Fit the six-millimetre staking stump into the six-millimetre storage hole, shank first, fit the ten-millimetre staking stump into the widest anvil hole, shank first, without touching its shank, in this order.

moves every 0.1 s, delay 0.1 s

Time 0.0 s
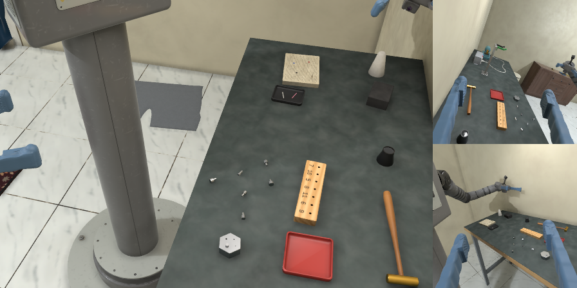C544 R436603366583507555555497417124e339637391 L593609445460507409410476537124e552616554

hold
L498502495501499499500
L494504488503499498500
L488508478506498497500
L483511470508497495500
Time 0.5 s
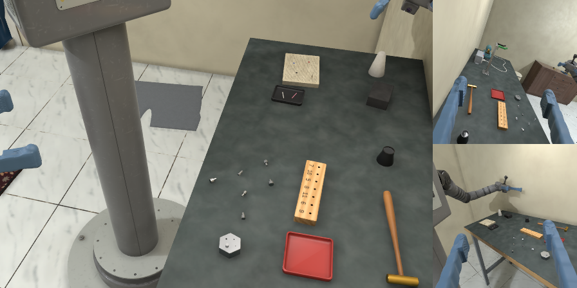C544 R436603366583507555555497417124e339637391 L592610443461509408410476536124e552616554

L478515461510496494500
L475518454513495493500
L472521448515494492500
L469522446516493491500
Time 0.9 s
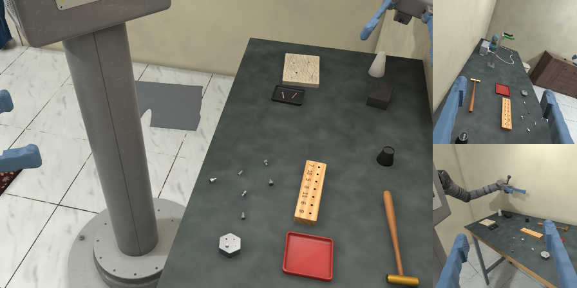C544 R436603366583507555555497417124e339637391 L585614430465522409407478530124e554615553

L467524445517493491500
L466525446518493491500e525473474
L465526448519493491500e525483464
L464526450519493491500e522497452
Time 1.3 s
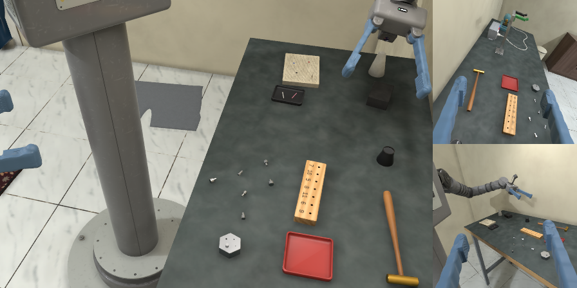C544 R436604366583507555556497417124e339637391 L575623412474543413404482520124e561607548

L464527451520493491500
L462527452521493492460
L461528453522493492460
L459528455523493492460
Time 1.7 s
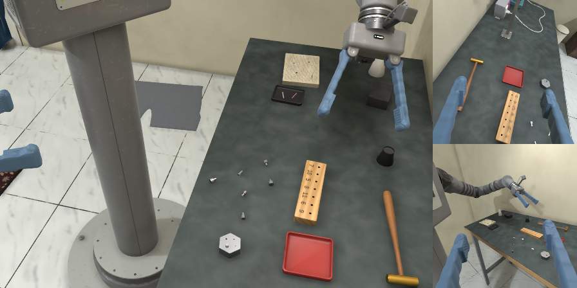C544 R436604366583507555556497417124e339637391 L563632397484563424401487510123e567608531

L457528457523493492460
L455528460523494493460
L452528463524494494469
L450528465524494495500
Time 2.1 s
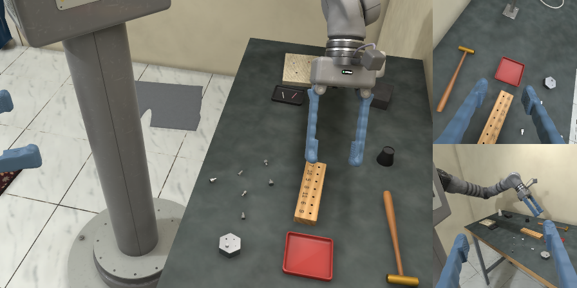C544 R436604366583507555556497417124e339637391 L549641383494581441400493501046e569611504

L447528468524494496500e483481410
L446529470524495497500e479472413
L445529473523495498500e473468416
L445528475523495499500e466468420
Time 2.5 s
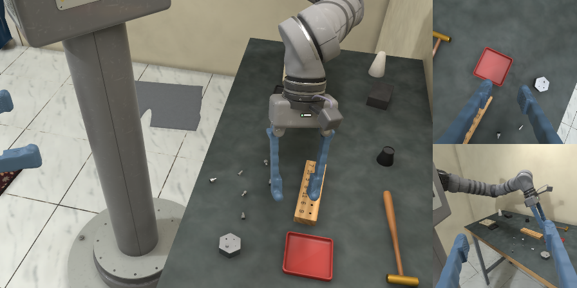C544 R436603366583507555556497417124e339637391 L532651373499593465400497493044e565606475

L447526477521495499500e459475427
L449523480519496500500e454484435
L454520483517497500500
L461517486514498501500
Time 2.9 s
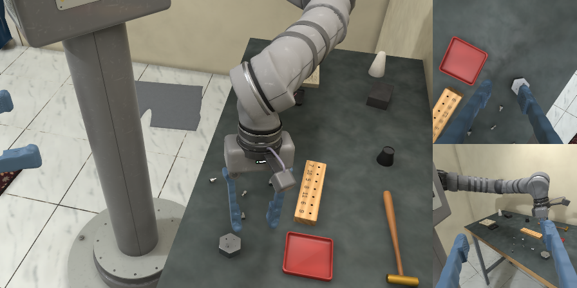C544 R436604366583507555556497417124e339637391 L515659365501599487401499488044e553598451

L472512490509498501500
L483507494505499501500
hold
hold
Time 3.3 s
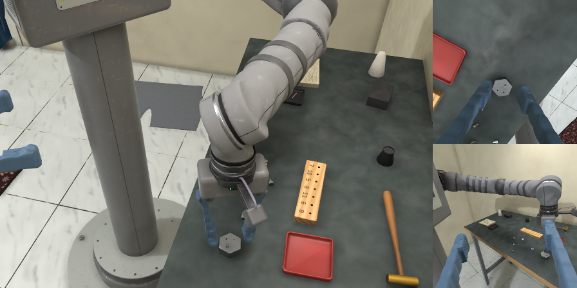C544 R436603366583507555555497417124e339637391 L506663362500600498401500486044e542597439

hold
hold
L500505501500502500465
L500511501500504500500
L500517502500506500500
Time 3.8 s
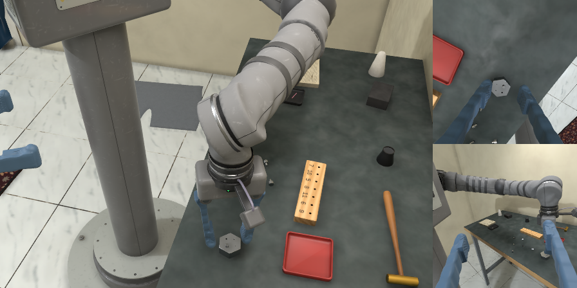C544 R436603366583507555555497417124e339637391 L506664362500600498401500487044e542597439

L500521501500506500500
L500521501
L500519501500503500500
L500515500
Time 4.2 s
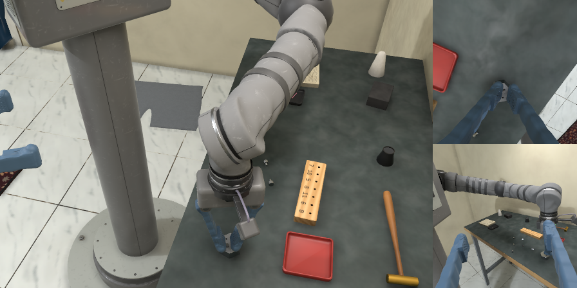C544 R436604366583507555555497417124e339637391 L506670362500600499400500492008e541600439

L500512500
hold
hold
hold
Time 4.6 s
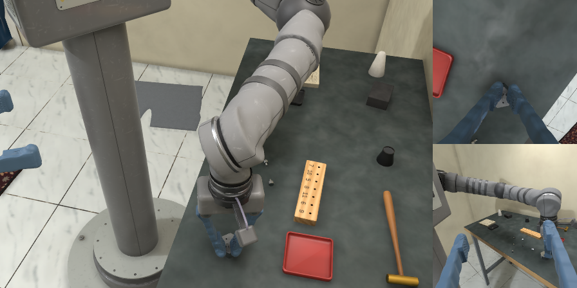C544 R436603366583507555555497417124e339637391 L506673362500600499400500493008e540602439

L499502500
hold
hold
L500502500500500500497
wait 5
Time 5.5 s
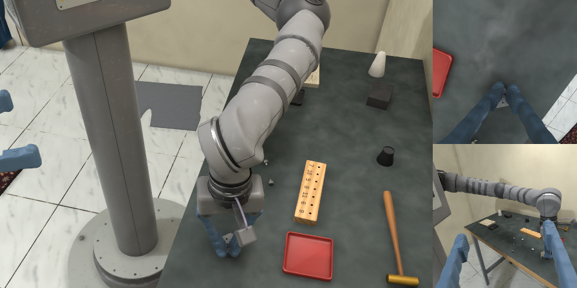C544 R436603366583507555555497417124e339637391 L506673362500600499400500493004e540602439

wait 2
L500501500
L500500500
L500499500
L500498500
L500496500
L500495500
L500495500
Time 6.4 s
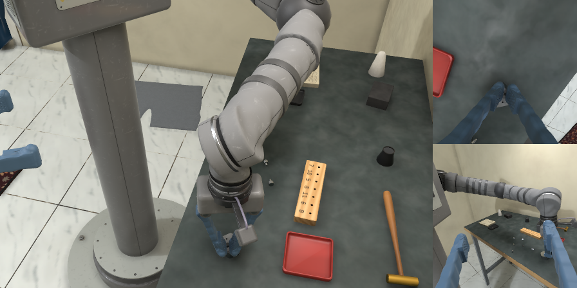C544 R436604366583507555555497417124e339637391 L506673362500600499400500493004e540602439

L500495500
L500493501
L501489501
L505485504
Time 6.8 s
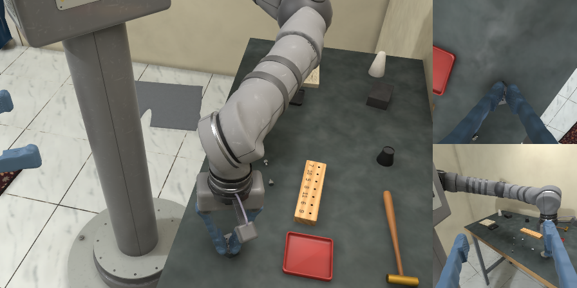C544 R436604366583507555555497417124e339637391 L506671362500600498400500493004e541601439

L511481508500499500500
L521482515
L529484521e526494522
L538489527500498500500
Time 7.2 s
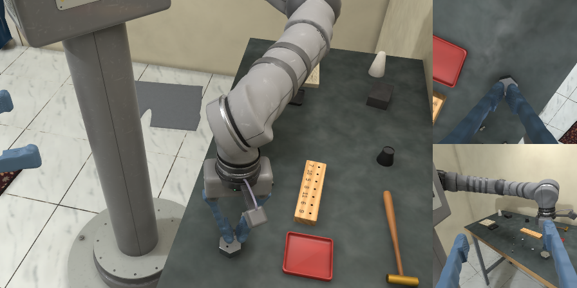C544 R436604366583507555555497417124e339637391 L510666365500600498400500493004e544598441

L545493532
L551497536501497500500
L553499538
L553500537501498500500
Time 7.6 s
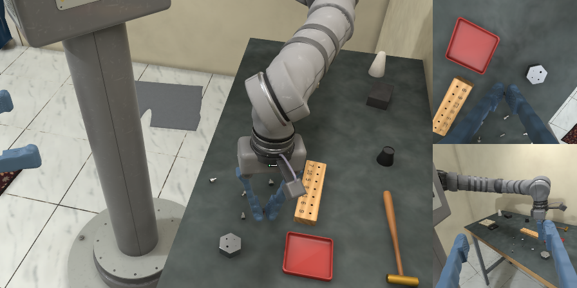C544 R436604366583507555555497417124e339637391 L522663374500600498400500491004e555597452

L550501536500498500500
L545501532500498500500
L539503529501498500500
L531505522
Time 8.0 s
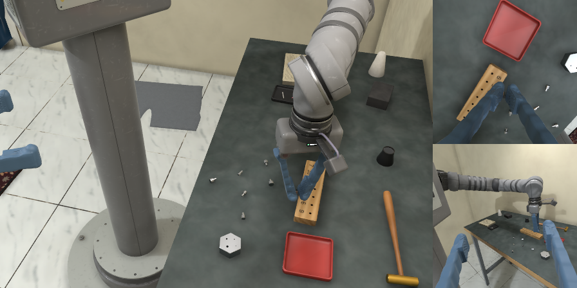C544 R436603366583507555555497417124e339637391 L540663387500600498401500488004e564595466

L524508517501499500500
L515507510
hold
hold
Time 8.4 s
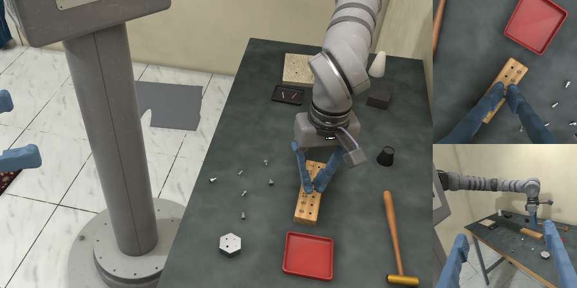C544 R436603366583507555555497417124e339637391 L547666392500600499401500487004e568595473

hold
hold
L500503493
L500506486e493507489
L500509483
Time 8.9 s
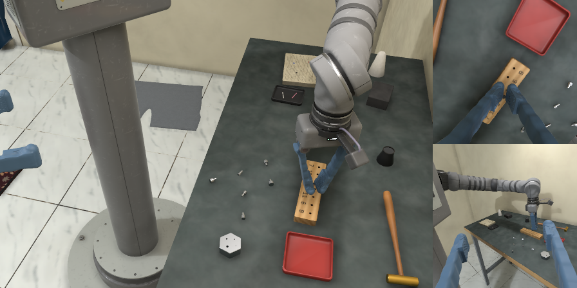C544 R436603366583507555555497417124e339637391 L547666391500600499401500487004e568596474

L500511484
L500512489
L500511494
L500508497
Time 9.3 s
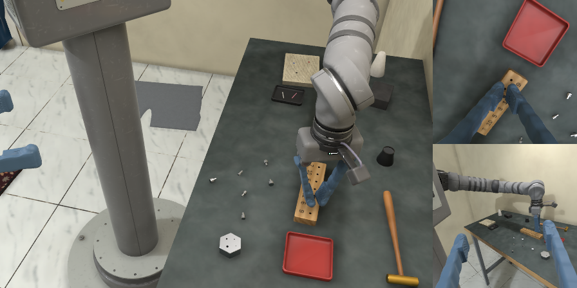C544 R436604366583507555555497417124e339637391 L547669386500600499401500487004e565598469

hold
hold
hold
hold
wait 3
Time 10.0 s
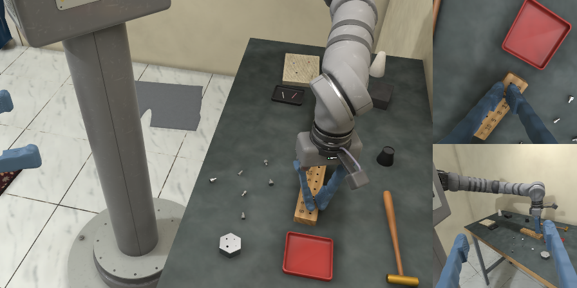C544 R436604366583507555555497417124e339637391 L548671386500600499401500487004e564599468

L499500501
hold
hold
L500500500
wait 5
L501500500
hold
hold
hold
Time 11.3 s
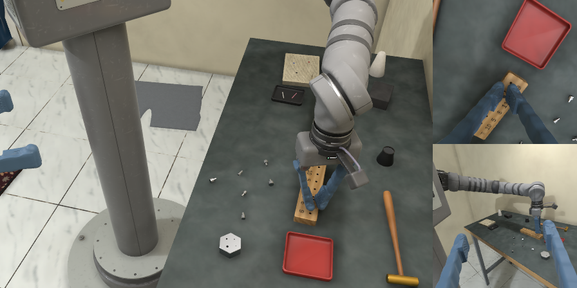C544 R436604366583507555555497417124e339637391 L547671386500600499401500487004e564599469

L500500500500494500500
L500500500500488500500
L500500500500489500500
hold
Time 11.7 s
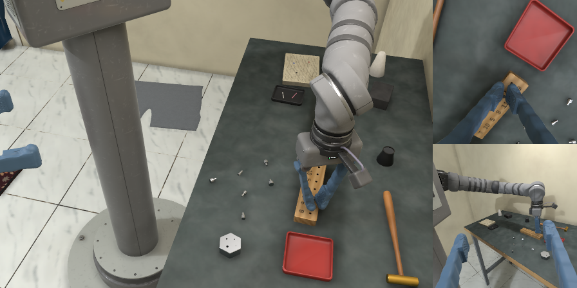C544 R436604366583507555555497417124e339637391 L548671386500600499402500480004e564599469

L500500500500497500500
hold
hold
hold
L500501500
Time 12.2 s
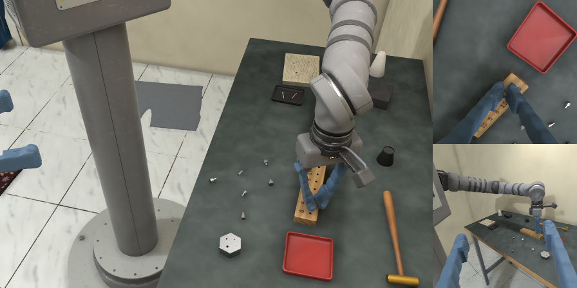C544 R436604366583507555555497417124e339637391 L548671386500600499403500476004e564600469

L500503500
L500504500
L500504500
L500503500
hold
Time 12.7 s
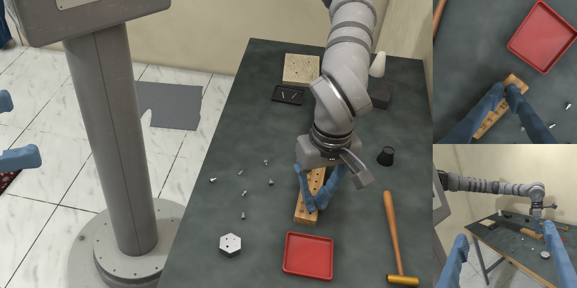C544 R436604366583507555555497417124e339637391 L548672386500600499403500476004e564600469

hold
hold
L500501500
L500502500
L500503500
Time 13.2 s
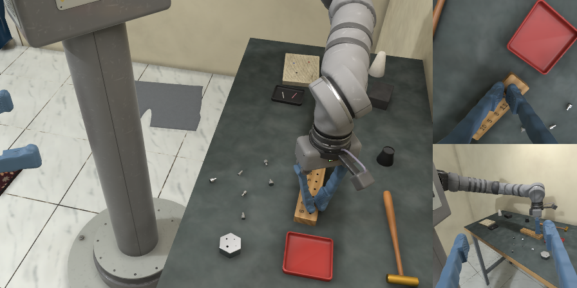C544 R436604366583507555555497417124e339637391 L548672386500600499403500476004e564600469

L500503500
hold
L501505501500500500500
L500505501
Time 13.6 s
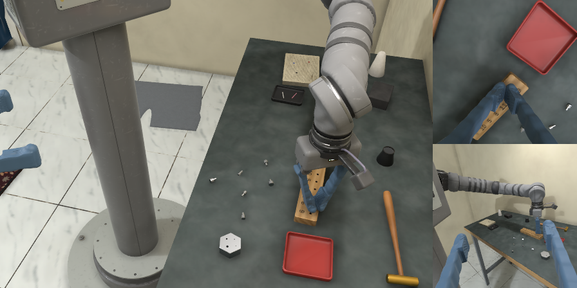C544 R436603366583507555555497417124e339637391 L548672386500600498403500476000e564600469

hold
L500505501500500500506
hold
hold
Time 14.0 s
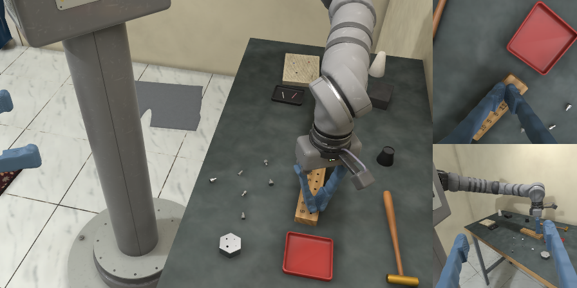C544 R436603366583507555555497417124e339637391 L548672386500600498403500476000e564600469

hold
hold
L500501500
L500500500
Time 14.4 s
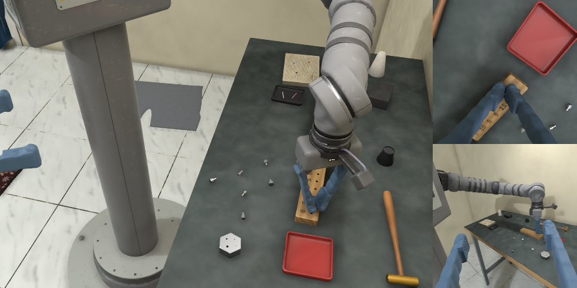C544 R436603366583507555555497417124e339637391 L548672386500600498403500476002e564600469

hold
hold
hold
hold
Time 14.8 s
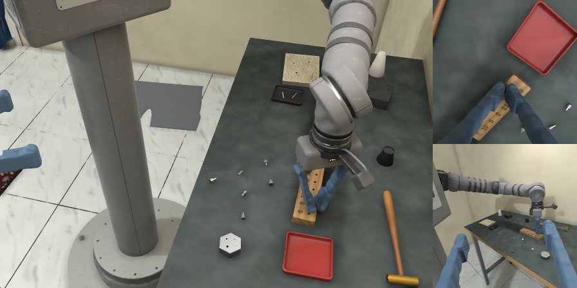C544 R436604366583507555555497417124e339637391 L548672386500600498403500476002e564600469

L501492500500500500538
L502482500499500500500
L506469501497501499500
L512461503494502499500
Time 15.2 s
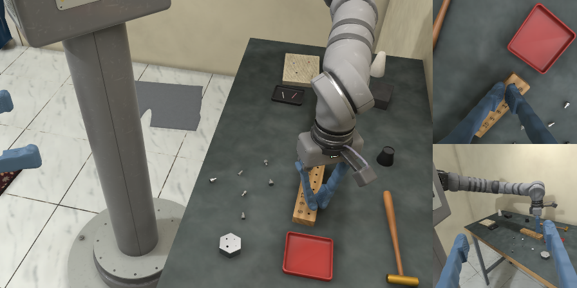C544 R436604366583507555555497417124e339637391 L548669386500600498403500476007e564599469

L522455506489503498500
R501499500 L532454509484504498500
R504497498500502501500 L538457511480505497500
R509495496499504502500 L541462513478506498500
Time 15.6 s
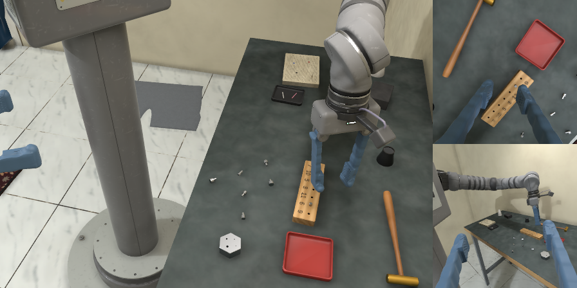C544 R436603366583507555555497417124e339637391 L555655388502599485402499480040e569594477

R518499491498508503500 L540467514477507498500
R527504486497511505500 L538470515476507499500
R535509481497516507500 L535471516476507500500
R539512476497519508500 L532472518475507501500
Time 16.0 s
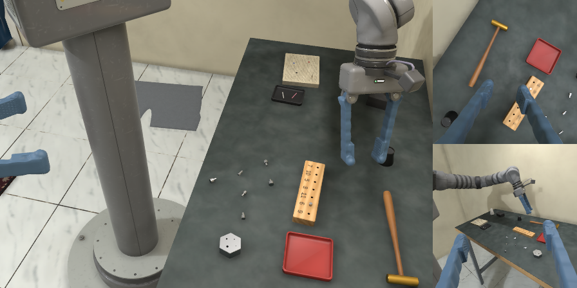C544 R442604363587512547548497412124e340637390 L568645392502592461401497487040e574593498

R540514472496521509500e514506496 L529471520475507502500
R539515470497522510500 L527472523475507503500
R536515469497523510500 L524471525476507504500
R533515468498524510500 L522472528476507505500
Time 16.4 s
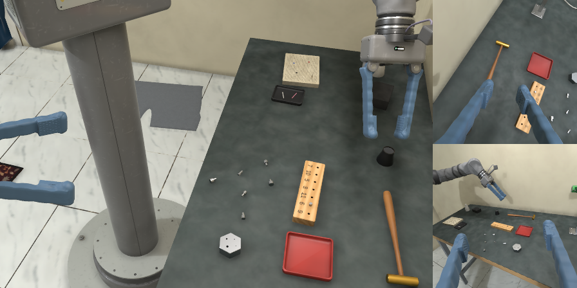C544 R455608355594523527528498404124e344638388 L577636399496578438400493497040e574593520

R529515469498524510500 L520471531476507506500
R525515469499524511500 L519472534476508506500
R521515471500523511500e511499491 L518472536477507507500
R517514473500522510500 L516473537478507507500
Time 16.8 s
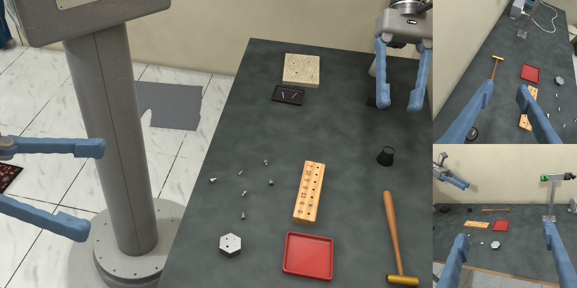C544 R464613345594534502503498400124e348638386 L582628409486560421401487508040e570588539

R513514475501522510500 L515474540479507508500
R510513476501521509500 L514474542479507508500
R507514478502522510500 L515474545479508509500
R505515479502522510500 L515473548478508510500
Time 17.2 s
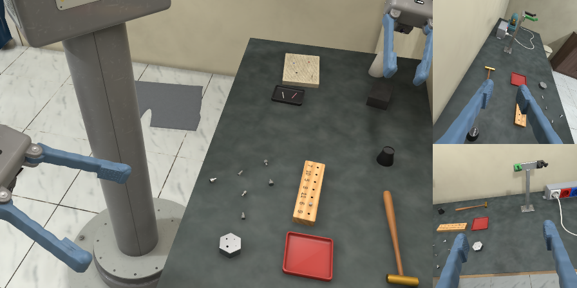C544 R468618337588544481480499402124e351638382 L587620422475540412404482519040e566578551

R503515481503523510500 L514473549479508510500
R500515483504523510500 L513475547481507509500
R499514487504522509500e506481479 L511479540484506508500
R500512491504520508500e491456467 L508484531488505506500
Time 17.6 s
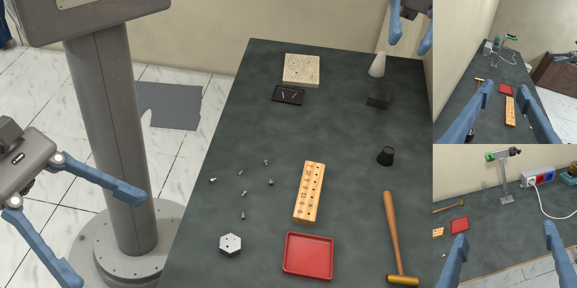C544 R469623331576554463457499410124e355636378 L591613437465518408408478531040e563570556

R498511493504518507500e477427456 L505489523491504505500
R496511496504516506500e475410454 L503493515
R492512497505515505500e480407460
R490512498505514505500e490412467
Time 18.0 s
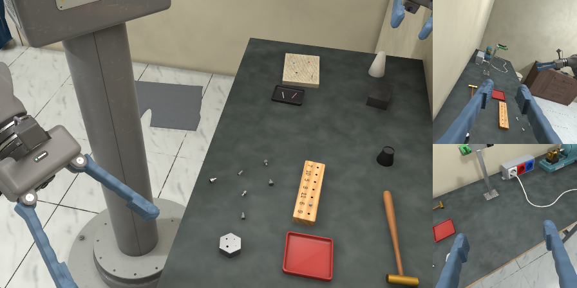C544 R470626329563561451440498420124e351618366 L593609445461507408410476536040e563570556

R489512498506514505500e499418474
R489511499506514505500e507423478
R489512500507515505500e514432482
R488512502507516505500e520443485
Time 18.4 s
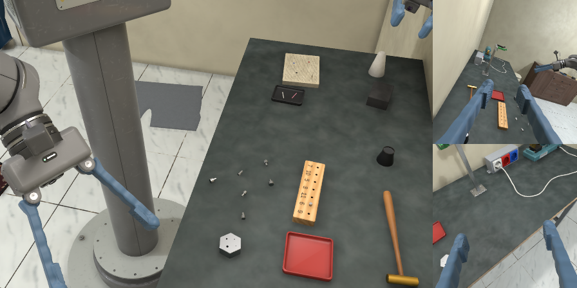C544 R468629329552566446429499430124e350592356 L593609445461507408410476537040e563570556

R488513505508518506500e527456487
R489514510508520506500e533469488
R489515514509522506500e537480489
R490516518509523506500
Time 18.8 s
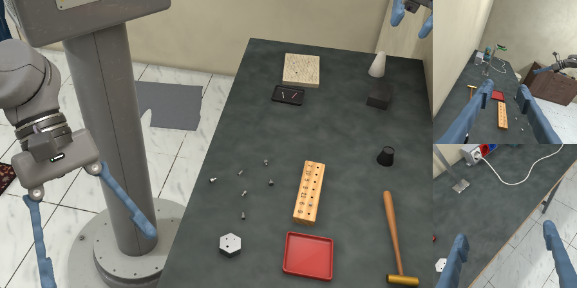C544 R465633331539572443418500443124e358576352 L593609445460507408410476537040e563570556

R492516522510523505500
R493516526510523505500e541488492
R495516529511523504500e542485494
R496516531510523504500e543483495
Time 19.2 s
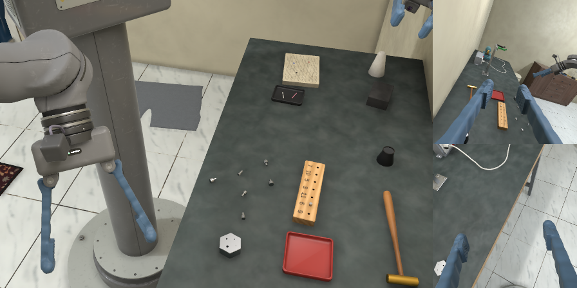C544 R461639338519581444405500468124e369573349 L593609445460507408410476537040e563570556

R498515533511523503500e542485497
R500515536511523502500e541490498
R503516538511523501500
R506516540511523500500
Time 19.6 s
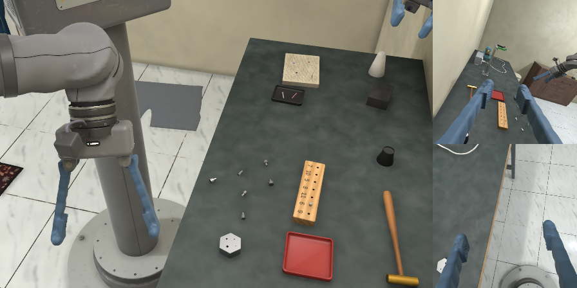C544 R461644349503587451400500493124e383568348 L593609445460507408410476537040e563570556

R509516542511522499500
R511516543511522499460
R514516544511522498460
R518516545511522498460
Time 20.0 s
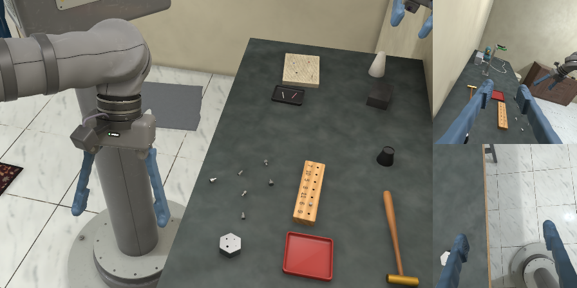C544 R464649362493592462402500518124e394572348 L593609445460507408410476537040e563570556

R521516546511522497500
R524516546510523496500
R526516545510523495460
R529516545509523494460
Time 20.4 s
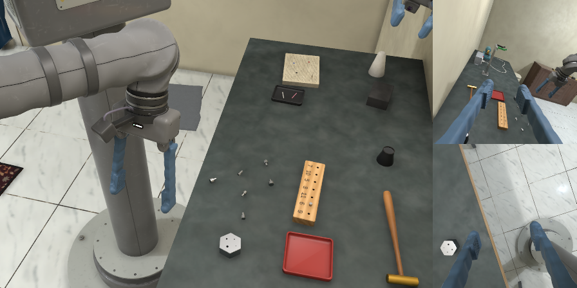C544 R470654376488596476409500542077e405580350 L593609445460507408410476537040e563570556

R532516544509522494462e529530513
R535516543509522493500e529527514
R538517542509522493500e528528516
R540518539508522492500
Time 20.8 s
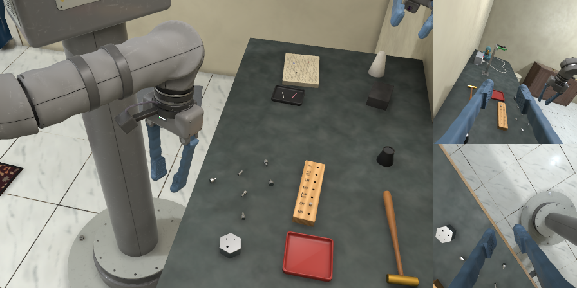C544 R480659390490599488423500563030e415590354 L593609445460507408410476537040e563570556

R539519536507521492500
R536520530506518493500
R528522522504514494500
R519522515503510496500
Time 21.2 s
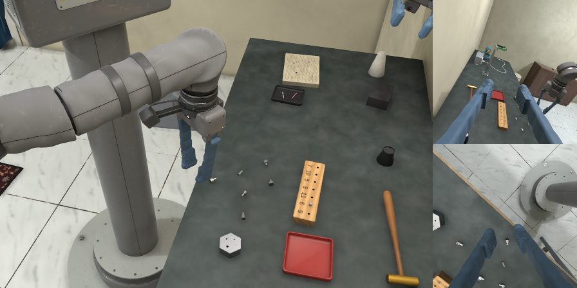C544 R492665402495600497438500579030e423600360 L593609445460507408410476537040e563570556

R511516508
hold
hold
hold
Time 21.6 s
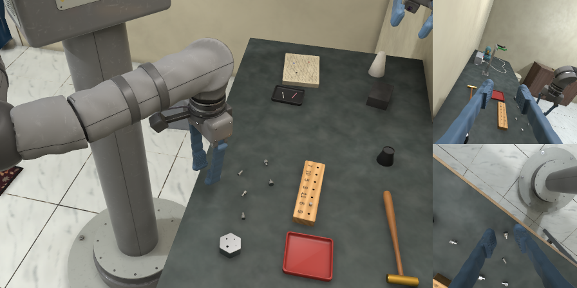C544 R496670404498600499444499583030e425606363 L593609445460507408410476537040e563570556

hold
R501507500500500499490
R501514499
R501519499
R500519499
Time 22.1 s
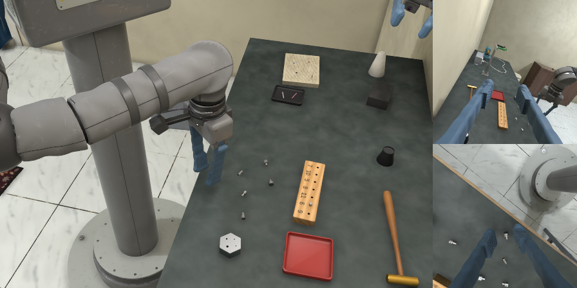C544 R496672404499600499444500583021e425608364 L593609445461507408410476537040e563570556

R500516500500499500500
R500512500
R500508500
hold
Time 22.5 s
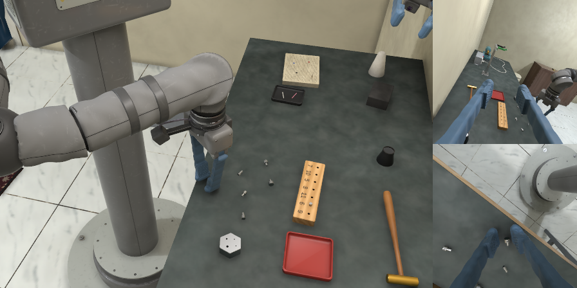C544 R496677404499600499443500582020e424611365 L593609445461507408410476537040e563570556

hold
hold
R500501500500500500490
hold
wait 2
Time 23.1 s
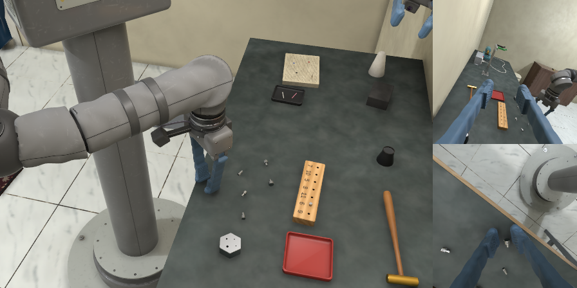C544 R496678404499600499443500582020e424611365 L593609445460507408410476537040e563570556

hold
hold
hold
R500500500500500500497
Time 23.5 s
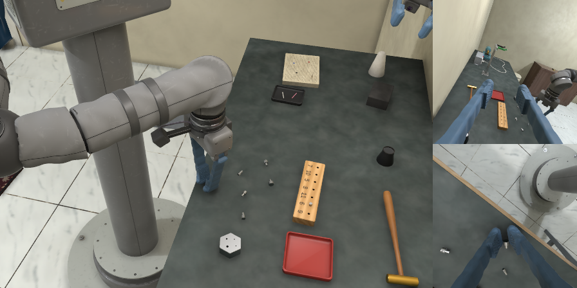C544 R496678404499600499443500582010e424611365 L593609445461507408410476537040e563570556

hold
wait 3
R500499500
R500497500
R500496500
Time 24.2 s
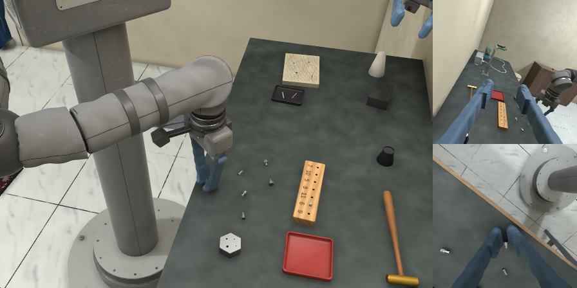C544 R496678404499600499443500582008e424611365 L593609445461507408410476537040e563570556

R500496500
hold
hold
hold
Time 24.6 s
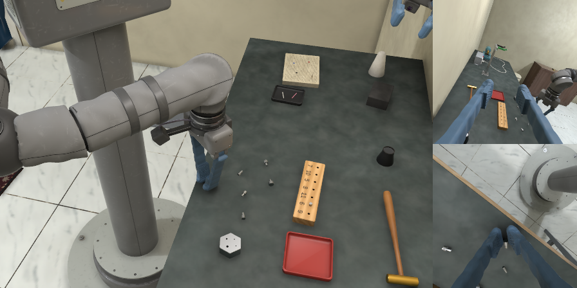C544 R496677404499600499443500582008e424610365 L593609445460507408410476537040e563570556

R500493500
R500485500500499500500
R501478499500495500500
R501475497500490500500
R502477494500485501500
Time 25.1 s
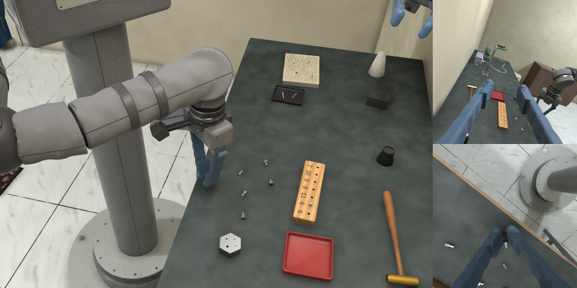C544 R496673404499600499442500581008e424608364 L593609445460507408410476537040e563570556

R502481493500480501500
R503485492500477501500
R503489491499476501500
R503493489499475501500
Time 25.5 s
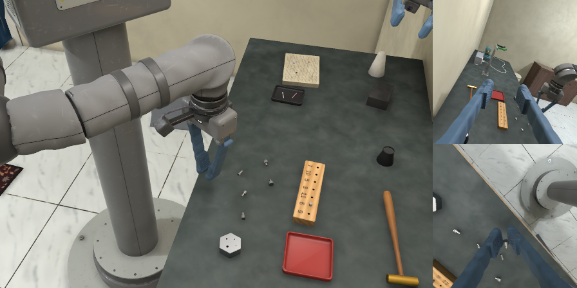C544 R497667402498600499427500569008e426601362 L593609445460507408410476537040e563570556

R503495488499475501500
R504496488499475500500
R504497488499475500500
R504499488498475500500
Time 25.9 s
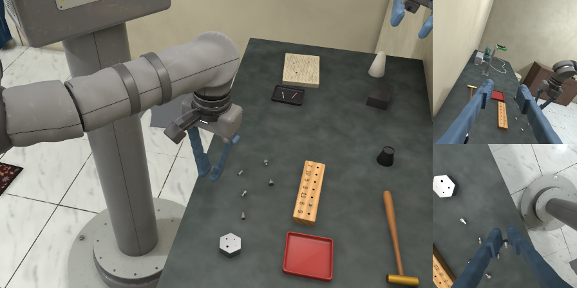C544 R498665399498600497411500546008e426596360 L593609445461507408410476537040e563570556

R504499487498475501500
R504499487497475501500
R504499487497475500500
R504499487497475500500
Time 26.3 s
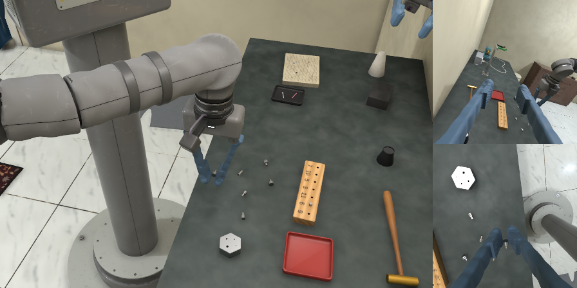C544 R499664395499600495402500520008e427592360 L593609445461507408410476537040e563570556

R504499486497475500500
R504499486496475500500
R504499487496475499500
R505499487496475499500
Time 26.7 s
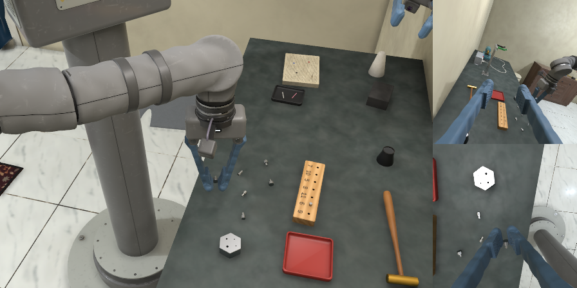C544 R501664390501600491400500492008e427588359 L593609445461507408410476537040e563570556

R505499487496475499500
R505499487495475499500
R504498487495475498500
R504498488495475497500
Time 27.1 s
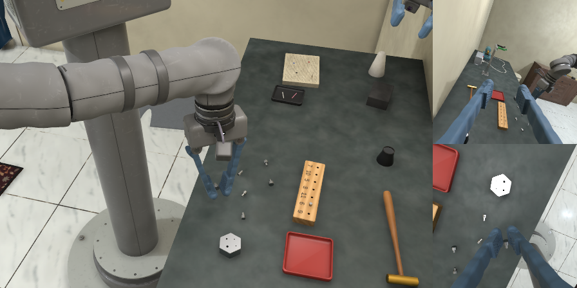C544 R502664387504599488405500469008e426584358 L593609445461507408410476537040e563570556

R504499488495475497500
R504499488495476496500
R504499488495476496500
R504499488495476495500
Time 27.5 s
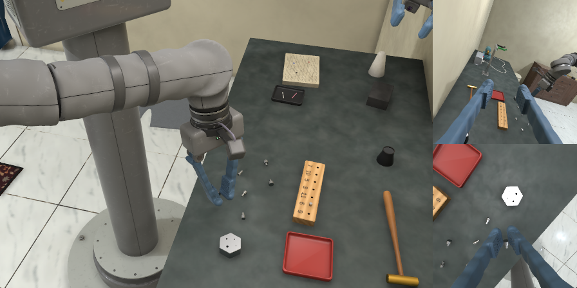C544 R504663382512598484419500441008e423582356 L593609445460507408410476537040e563570556

R504498488495476494500
R504498489495476494500
R503498490495476493500
R503499490495476492500
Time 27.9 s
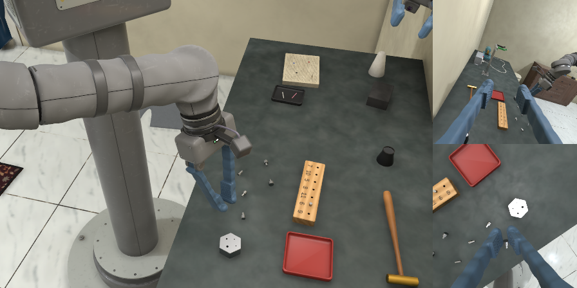C544 R505663379522596483438500422008e418581354 L593609445460507408410476537040e563570556

R503499490495476491500
R503498490495477490500
R503498491496477490500
R502498491496478489500
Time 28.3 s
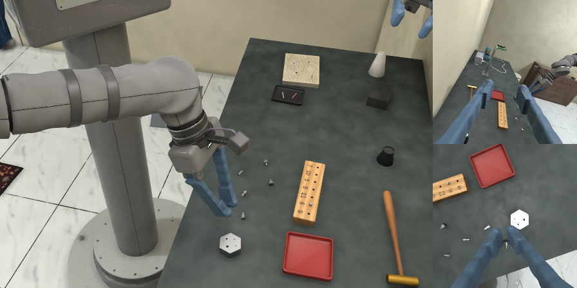C544 R506662375535593485460500408008e410582351 L593609445460507408410476537040e563570556

R502498491497478488500
R502497492498479487500
R502497492498479486500
R501497492499480484500
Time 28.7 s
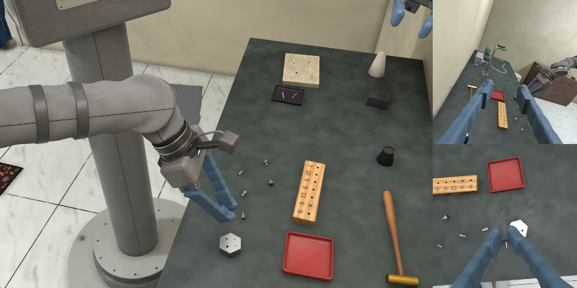C544 R507662373547588491481500402008e399585350 L593609445460507408410476537040e563570556

R501497493500481483500
R501498493501482481500
R501497493501483480500
R500497493502485479500
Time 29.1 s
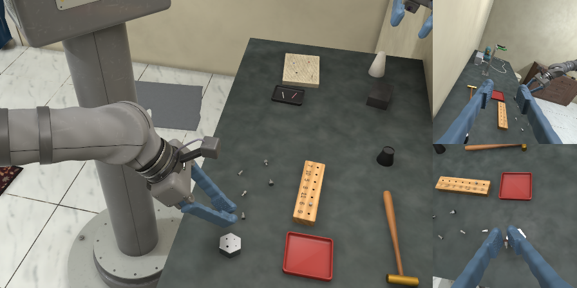C544 R507661371564577504506500400008e387589349 L593609445461507408410476537040e563570556

R500497493503487478500
R500496493504491477500
R501496492505494477500e472535512
R501496492505498476500e469555521
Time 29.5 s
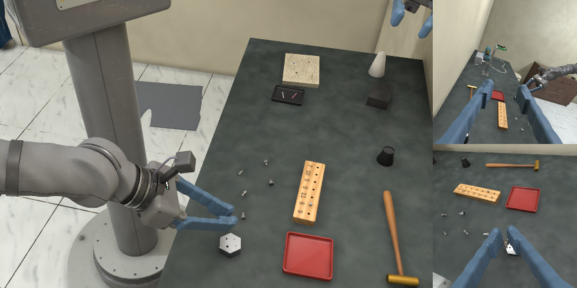C544 R507660369578561518522501402008e378594350 L593609445461507408410476537040e563570556

R501496493505500475500
R499497493505504475500
R498497493505507475500
R498498494504509476500
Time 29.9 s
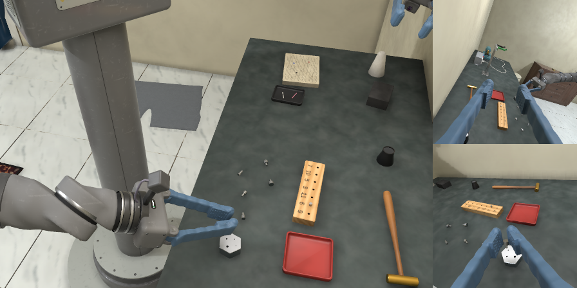C544 R508659367590538522524500403008e369613358 L593609445461507408410476537040e563570556

R498499494503511477500
R497501494502513479500
R497503496502513481500
R497506497502511485500
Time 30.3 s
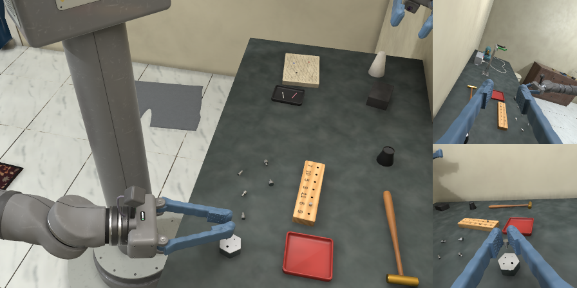C544 R508658365598514514514500401008e364636375 L593609445461507408410476537040e563570556

R498509498501509489500
R499508498501506493500
R500506499
R500502500500502498500
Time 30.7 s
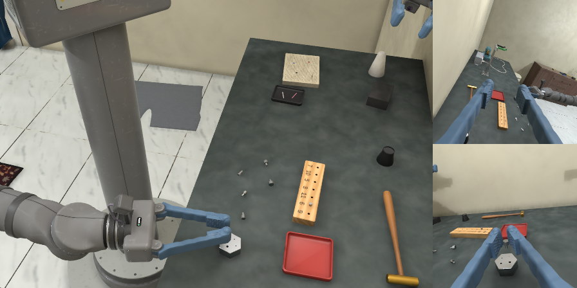C544 R507661364600501503503500400008e364650392 L593609445461507408410476537040e563570556

hold
hold
hold
R500503501498500501500 L500500500500500500540
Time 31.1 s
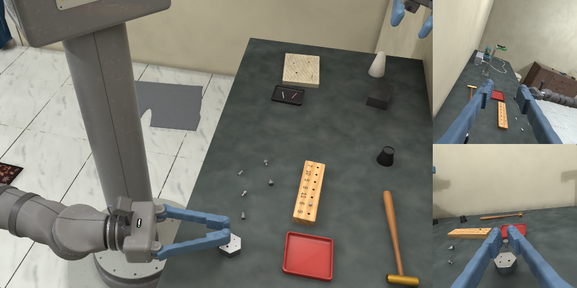C544 R507661364600499502502500400008e365651394 L593609445461507408410476537040e563570556

R500506501496500501500 L500500500500500500540
R500510501495500502500 L500500500500500500540
R500513501495500502500 L500500500500500500540
R500514500 L500500500500500500540
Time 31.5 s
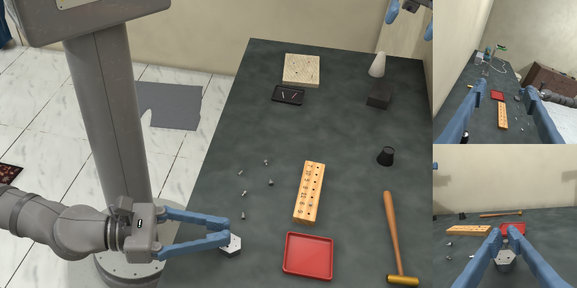C544 R507663364600500502502497400008e365652394 L593609445461507408410476537063e563570556

R500512500 L500500500500500500540
R500508500499500500500 L500500500500500500526
hold
hold
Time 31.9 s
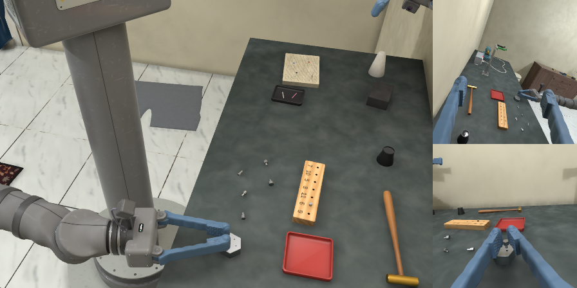C544 R507667364600501502502494400008e366653396 L593609445461507408410476537124e563570556

hold
hold
R500501500
R501502500
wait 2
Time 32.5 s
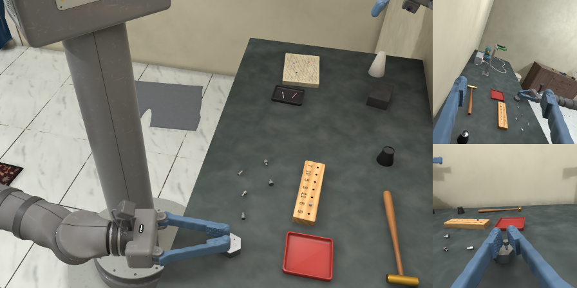C544 R507667364600501502502493400008e366653397 L593609445461507408410476537124e563570556

R501501500
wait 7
R499500499
hold
hold
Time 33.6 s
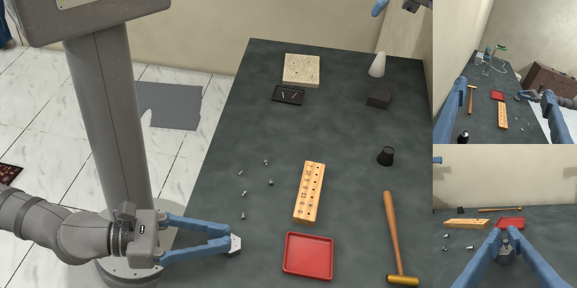C544 R507668364600501502502493400008e367653397 L593609445461507408410476537124e563570556

R500500500
hold
hold
R500500500501500500500
R500500500502500500500
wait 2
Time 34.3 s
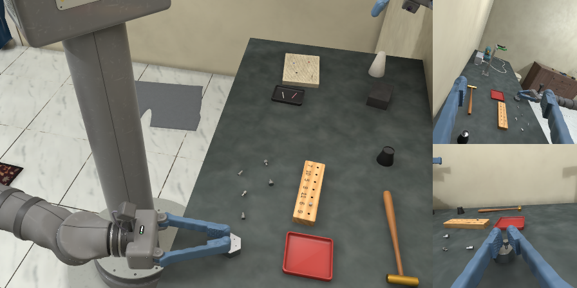C544 R507668364600501502502495400008e367653397 L593609445461507408410476537124e563570556

hold
hold
R500499500500500499500
hold
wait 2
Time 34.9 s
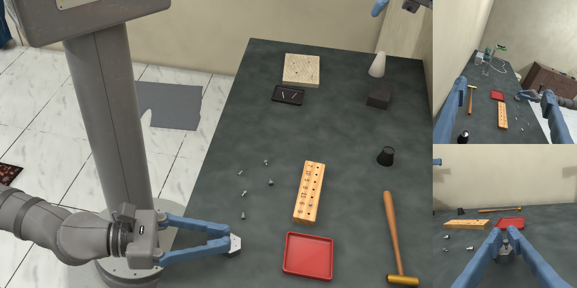C544 R507668364600500502502495400008e367654397 L593609445461507408410476537124e563570556

hold
R500501500
R500502500501500499500
hold
hold
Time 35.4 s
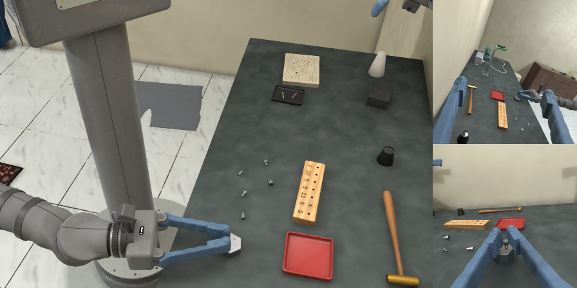C544 R507668364600500502502496400008e367654397 L593609445461507408410476537124e563570556

R500500500
hold
hold
R500500500499500500500
R500499500
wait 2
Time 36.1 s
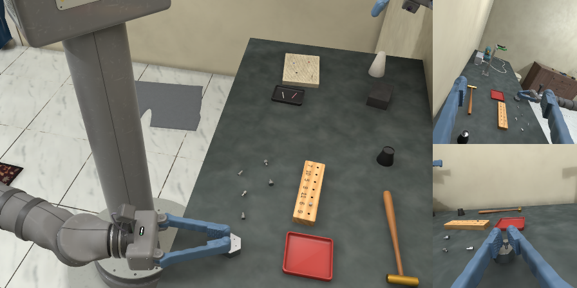C544 R507668364600499502502495400008e367654398 L593609445461507408410476537124e563570556

R500500500
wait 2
R500501500499500501500
hold
R500501500498500501500
hold
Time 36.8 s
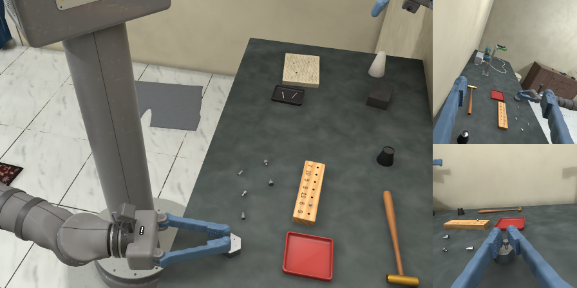C544 R507668364600500502502495400008e367654398 L593609445461507408410476537124e563570556

R500500500
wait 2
R500501500
R500502500
hold
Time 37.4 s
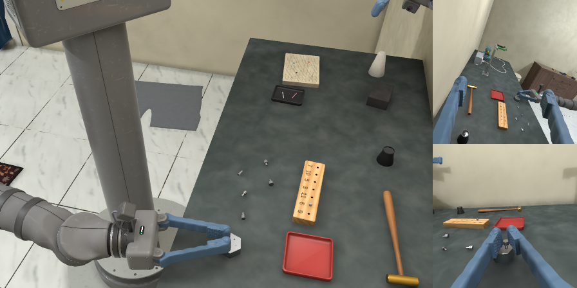C544 R507668364600500502502493400008e367654397 L593609445461507408410476537124e563570556

hold
hold
R500501500501500501500
R500501500501500502500
hold
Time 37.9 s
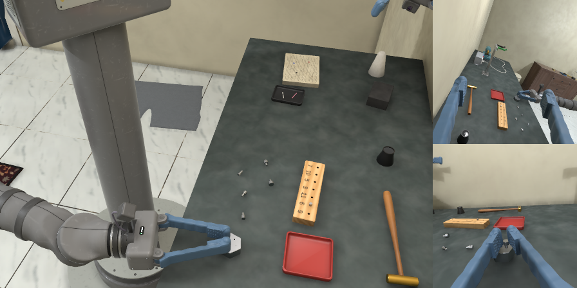C544 R507668364600501502502494400008e367654398 L593609445461507408410476537124e563570556

hold
hold
hold
R500501500
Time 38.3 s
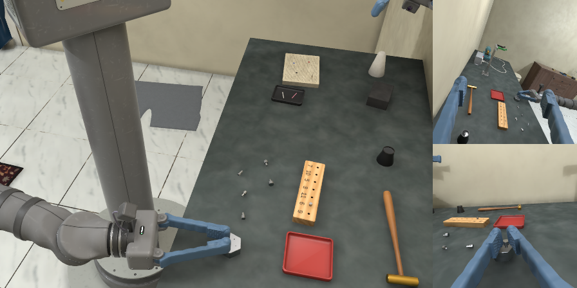C544 R507669364600502502502494400008e367653396 L593609445461507408410476537124e563570556

R500502500500500500510
hold
hold
hold
hold
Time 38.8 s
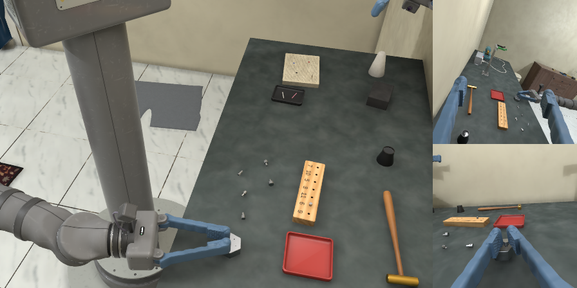C544 R507669364600502502502494400011e367653397 L593609445461507408410476537124e563570556

hold
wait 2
R500492500
R500483500500500501500
R496473500501500503500
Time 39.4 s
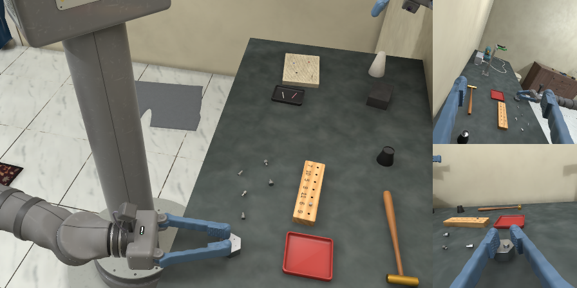C544 R507668364600502502502494400018e367653396 L593609445461507408410476537124e563570556

R492467500501499507532
R488469500501499509500
R485475500501500511500
R484480501501500512500
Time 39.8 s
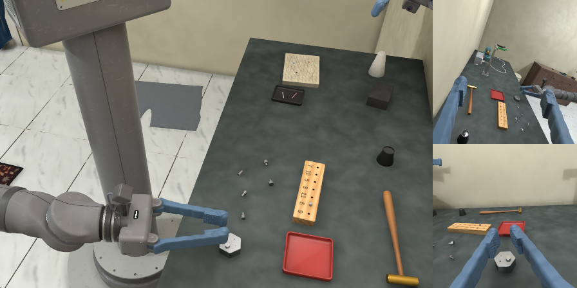C544 R506659364600508502503495400018e361643384 L593609445460507408410476537124e563570556

R483482501502500512500
R481486499502500513500
R479489498502500514500
R478491497502500515500
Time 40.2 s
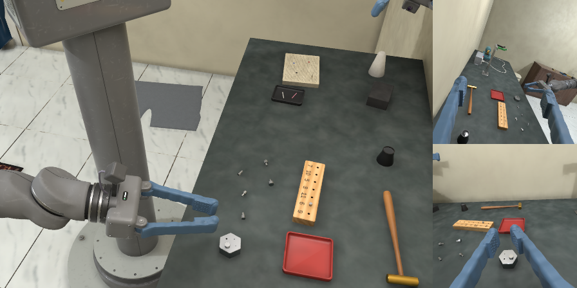C544 R500652365598522502503497400027e357617364 L593609445460507408410476537124e563570556

R477491496501501516500e505417473
R476490497501501517500e506419479
R478490498501500516500
R480492498501500514500
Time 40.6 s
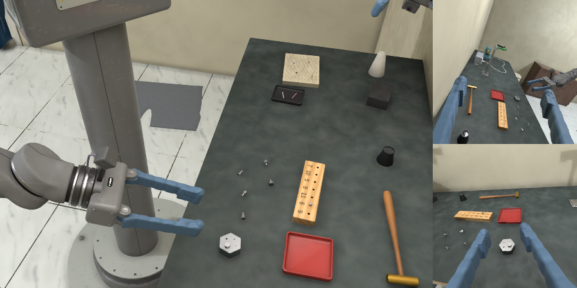C544 R494649365594535502502499400050e358592354 L593609445460507408410476537124e563570556

R487495498501500510500
hold
hold
hold
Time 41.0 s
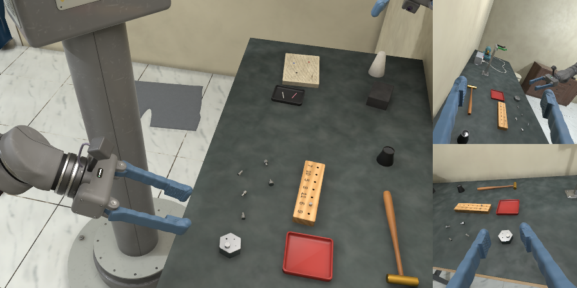C544 R489647364589546502502500400050e360576352 L593609445461507408410476537124e563570556

hold
hold
hold
hold
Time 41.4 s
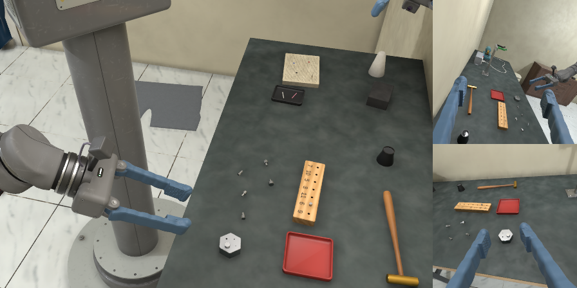C544 R489647364588547502502500400050e360575351 L593609445461507408410476537124e563570556

hold
hold
hold
hold
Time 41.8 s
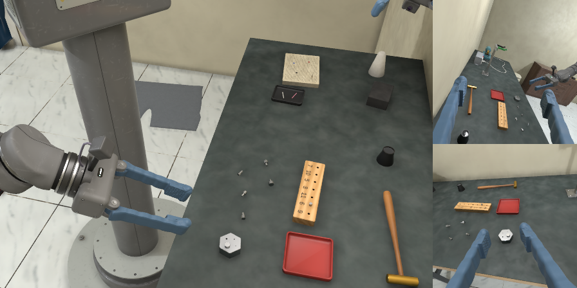C544 R489647364588547502502500400050e360575351 L593609445461507408410476537124e563570556

hold
hold
hold
hold
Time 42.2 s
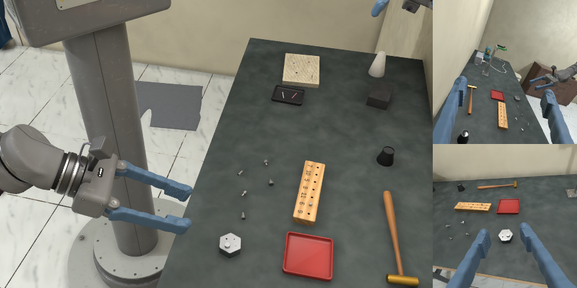C544 R489647364588547502502500400050e360575351 L593609445461507408410476537124e563570556

done
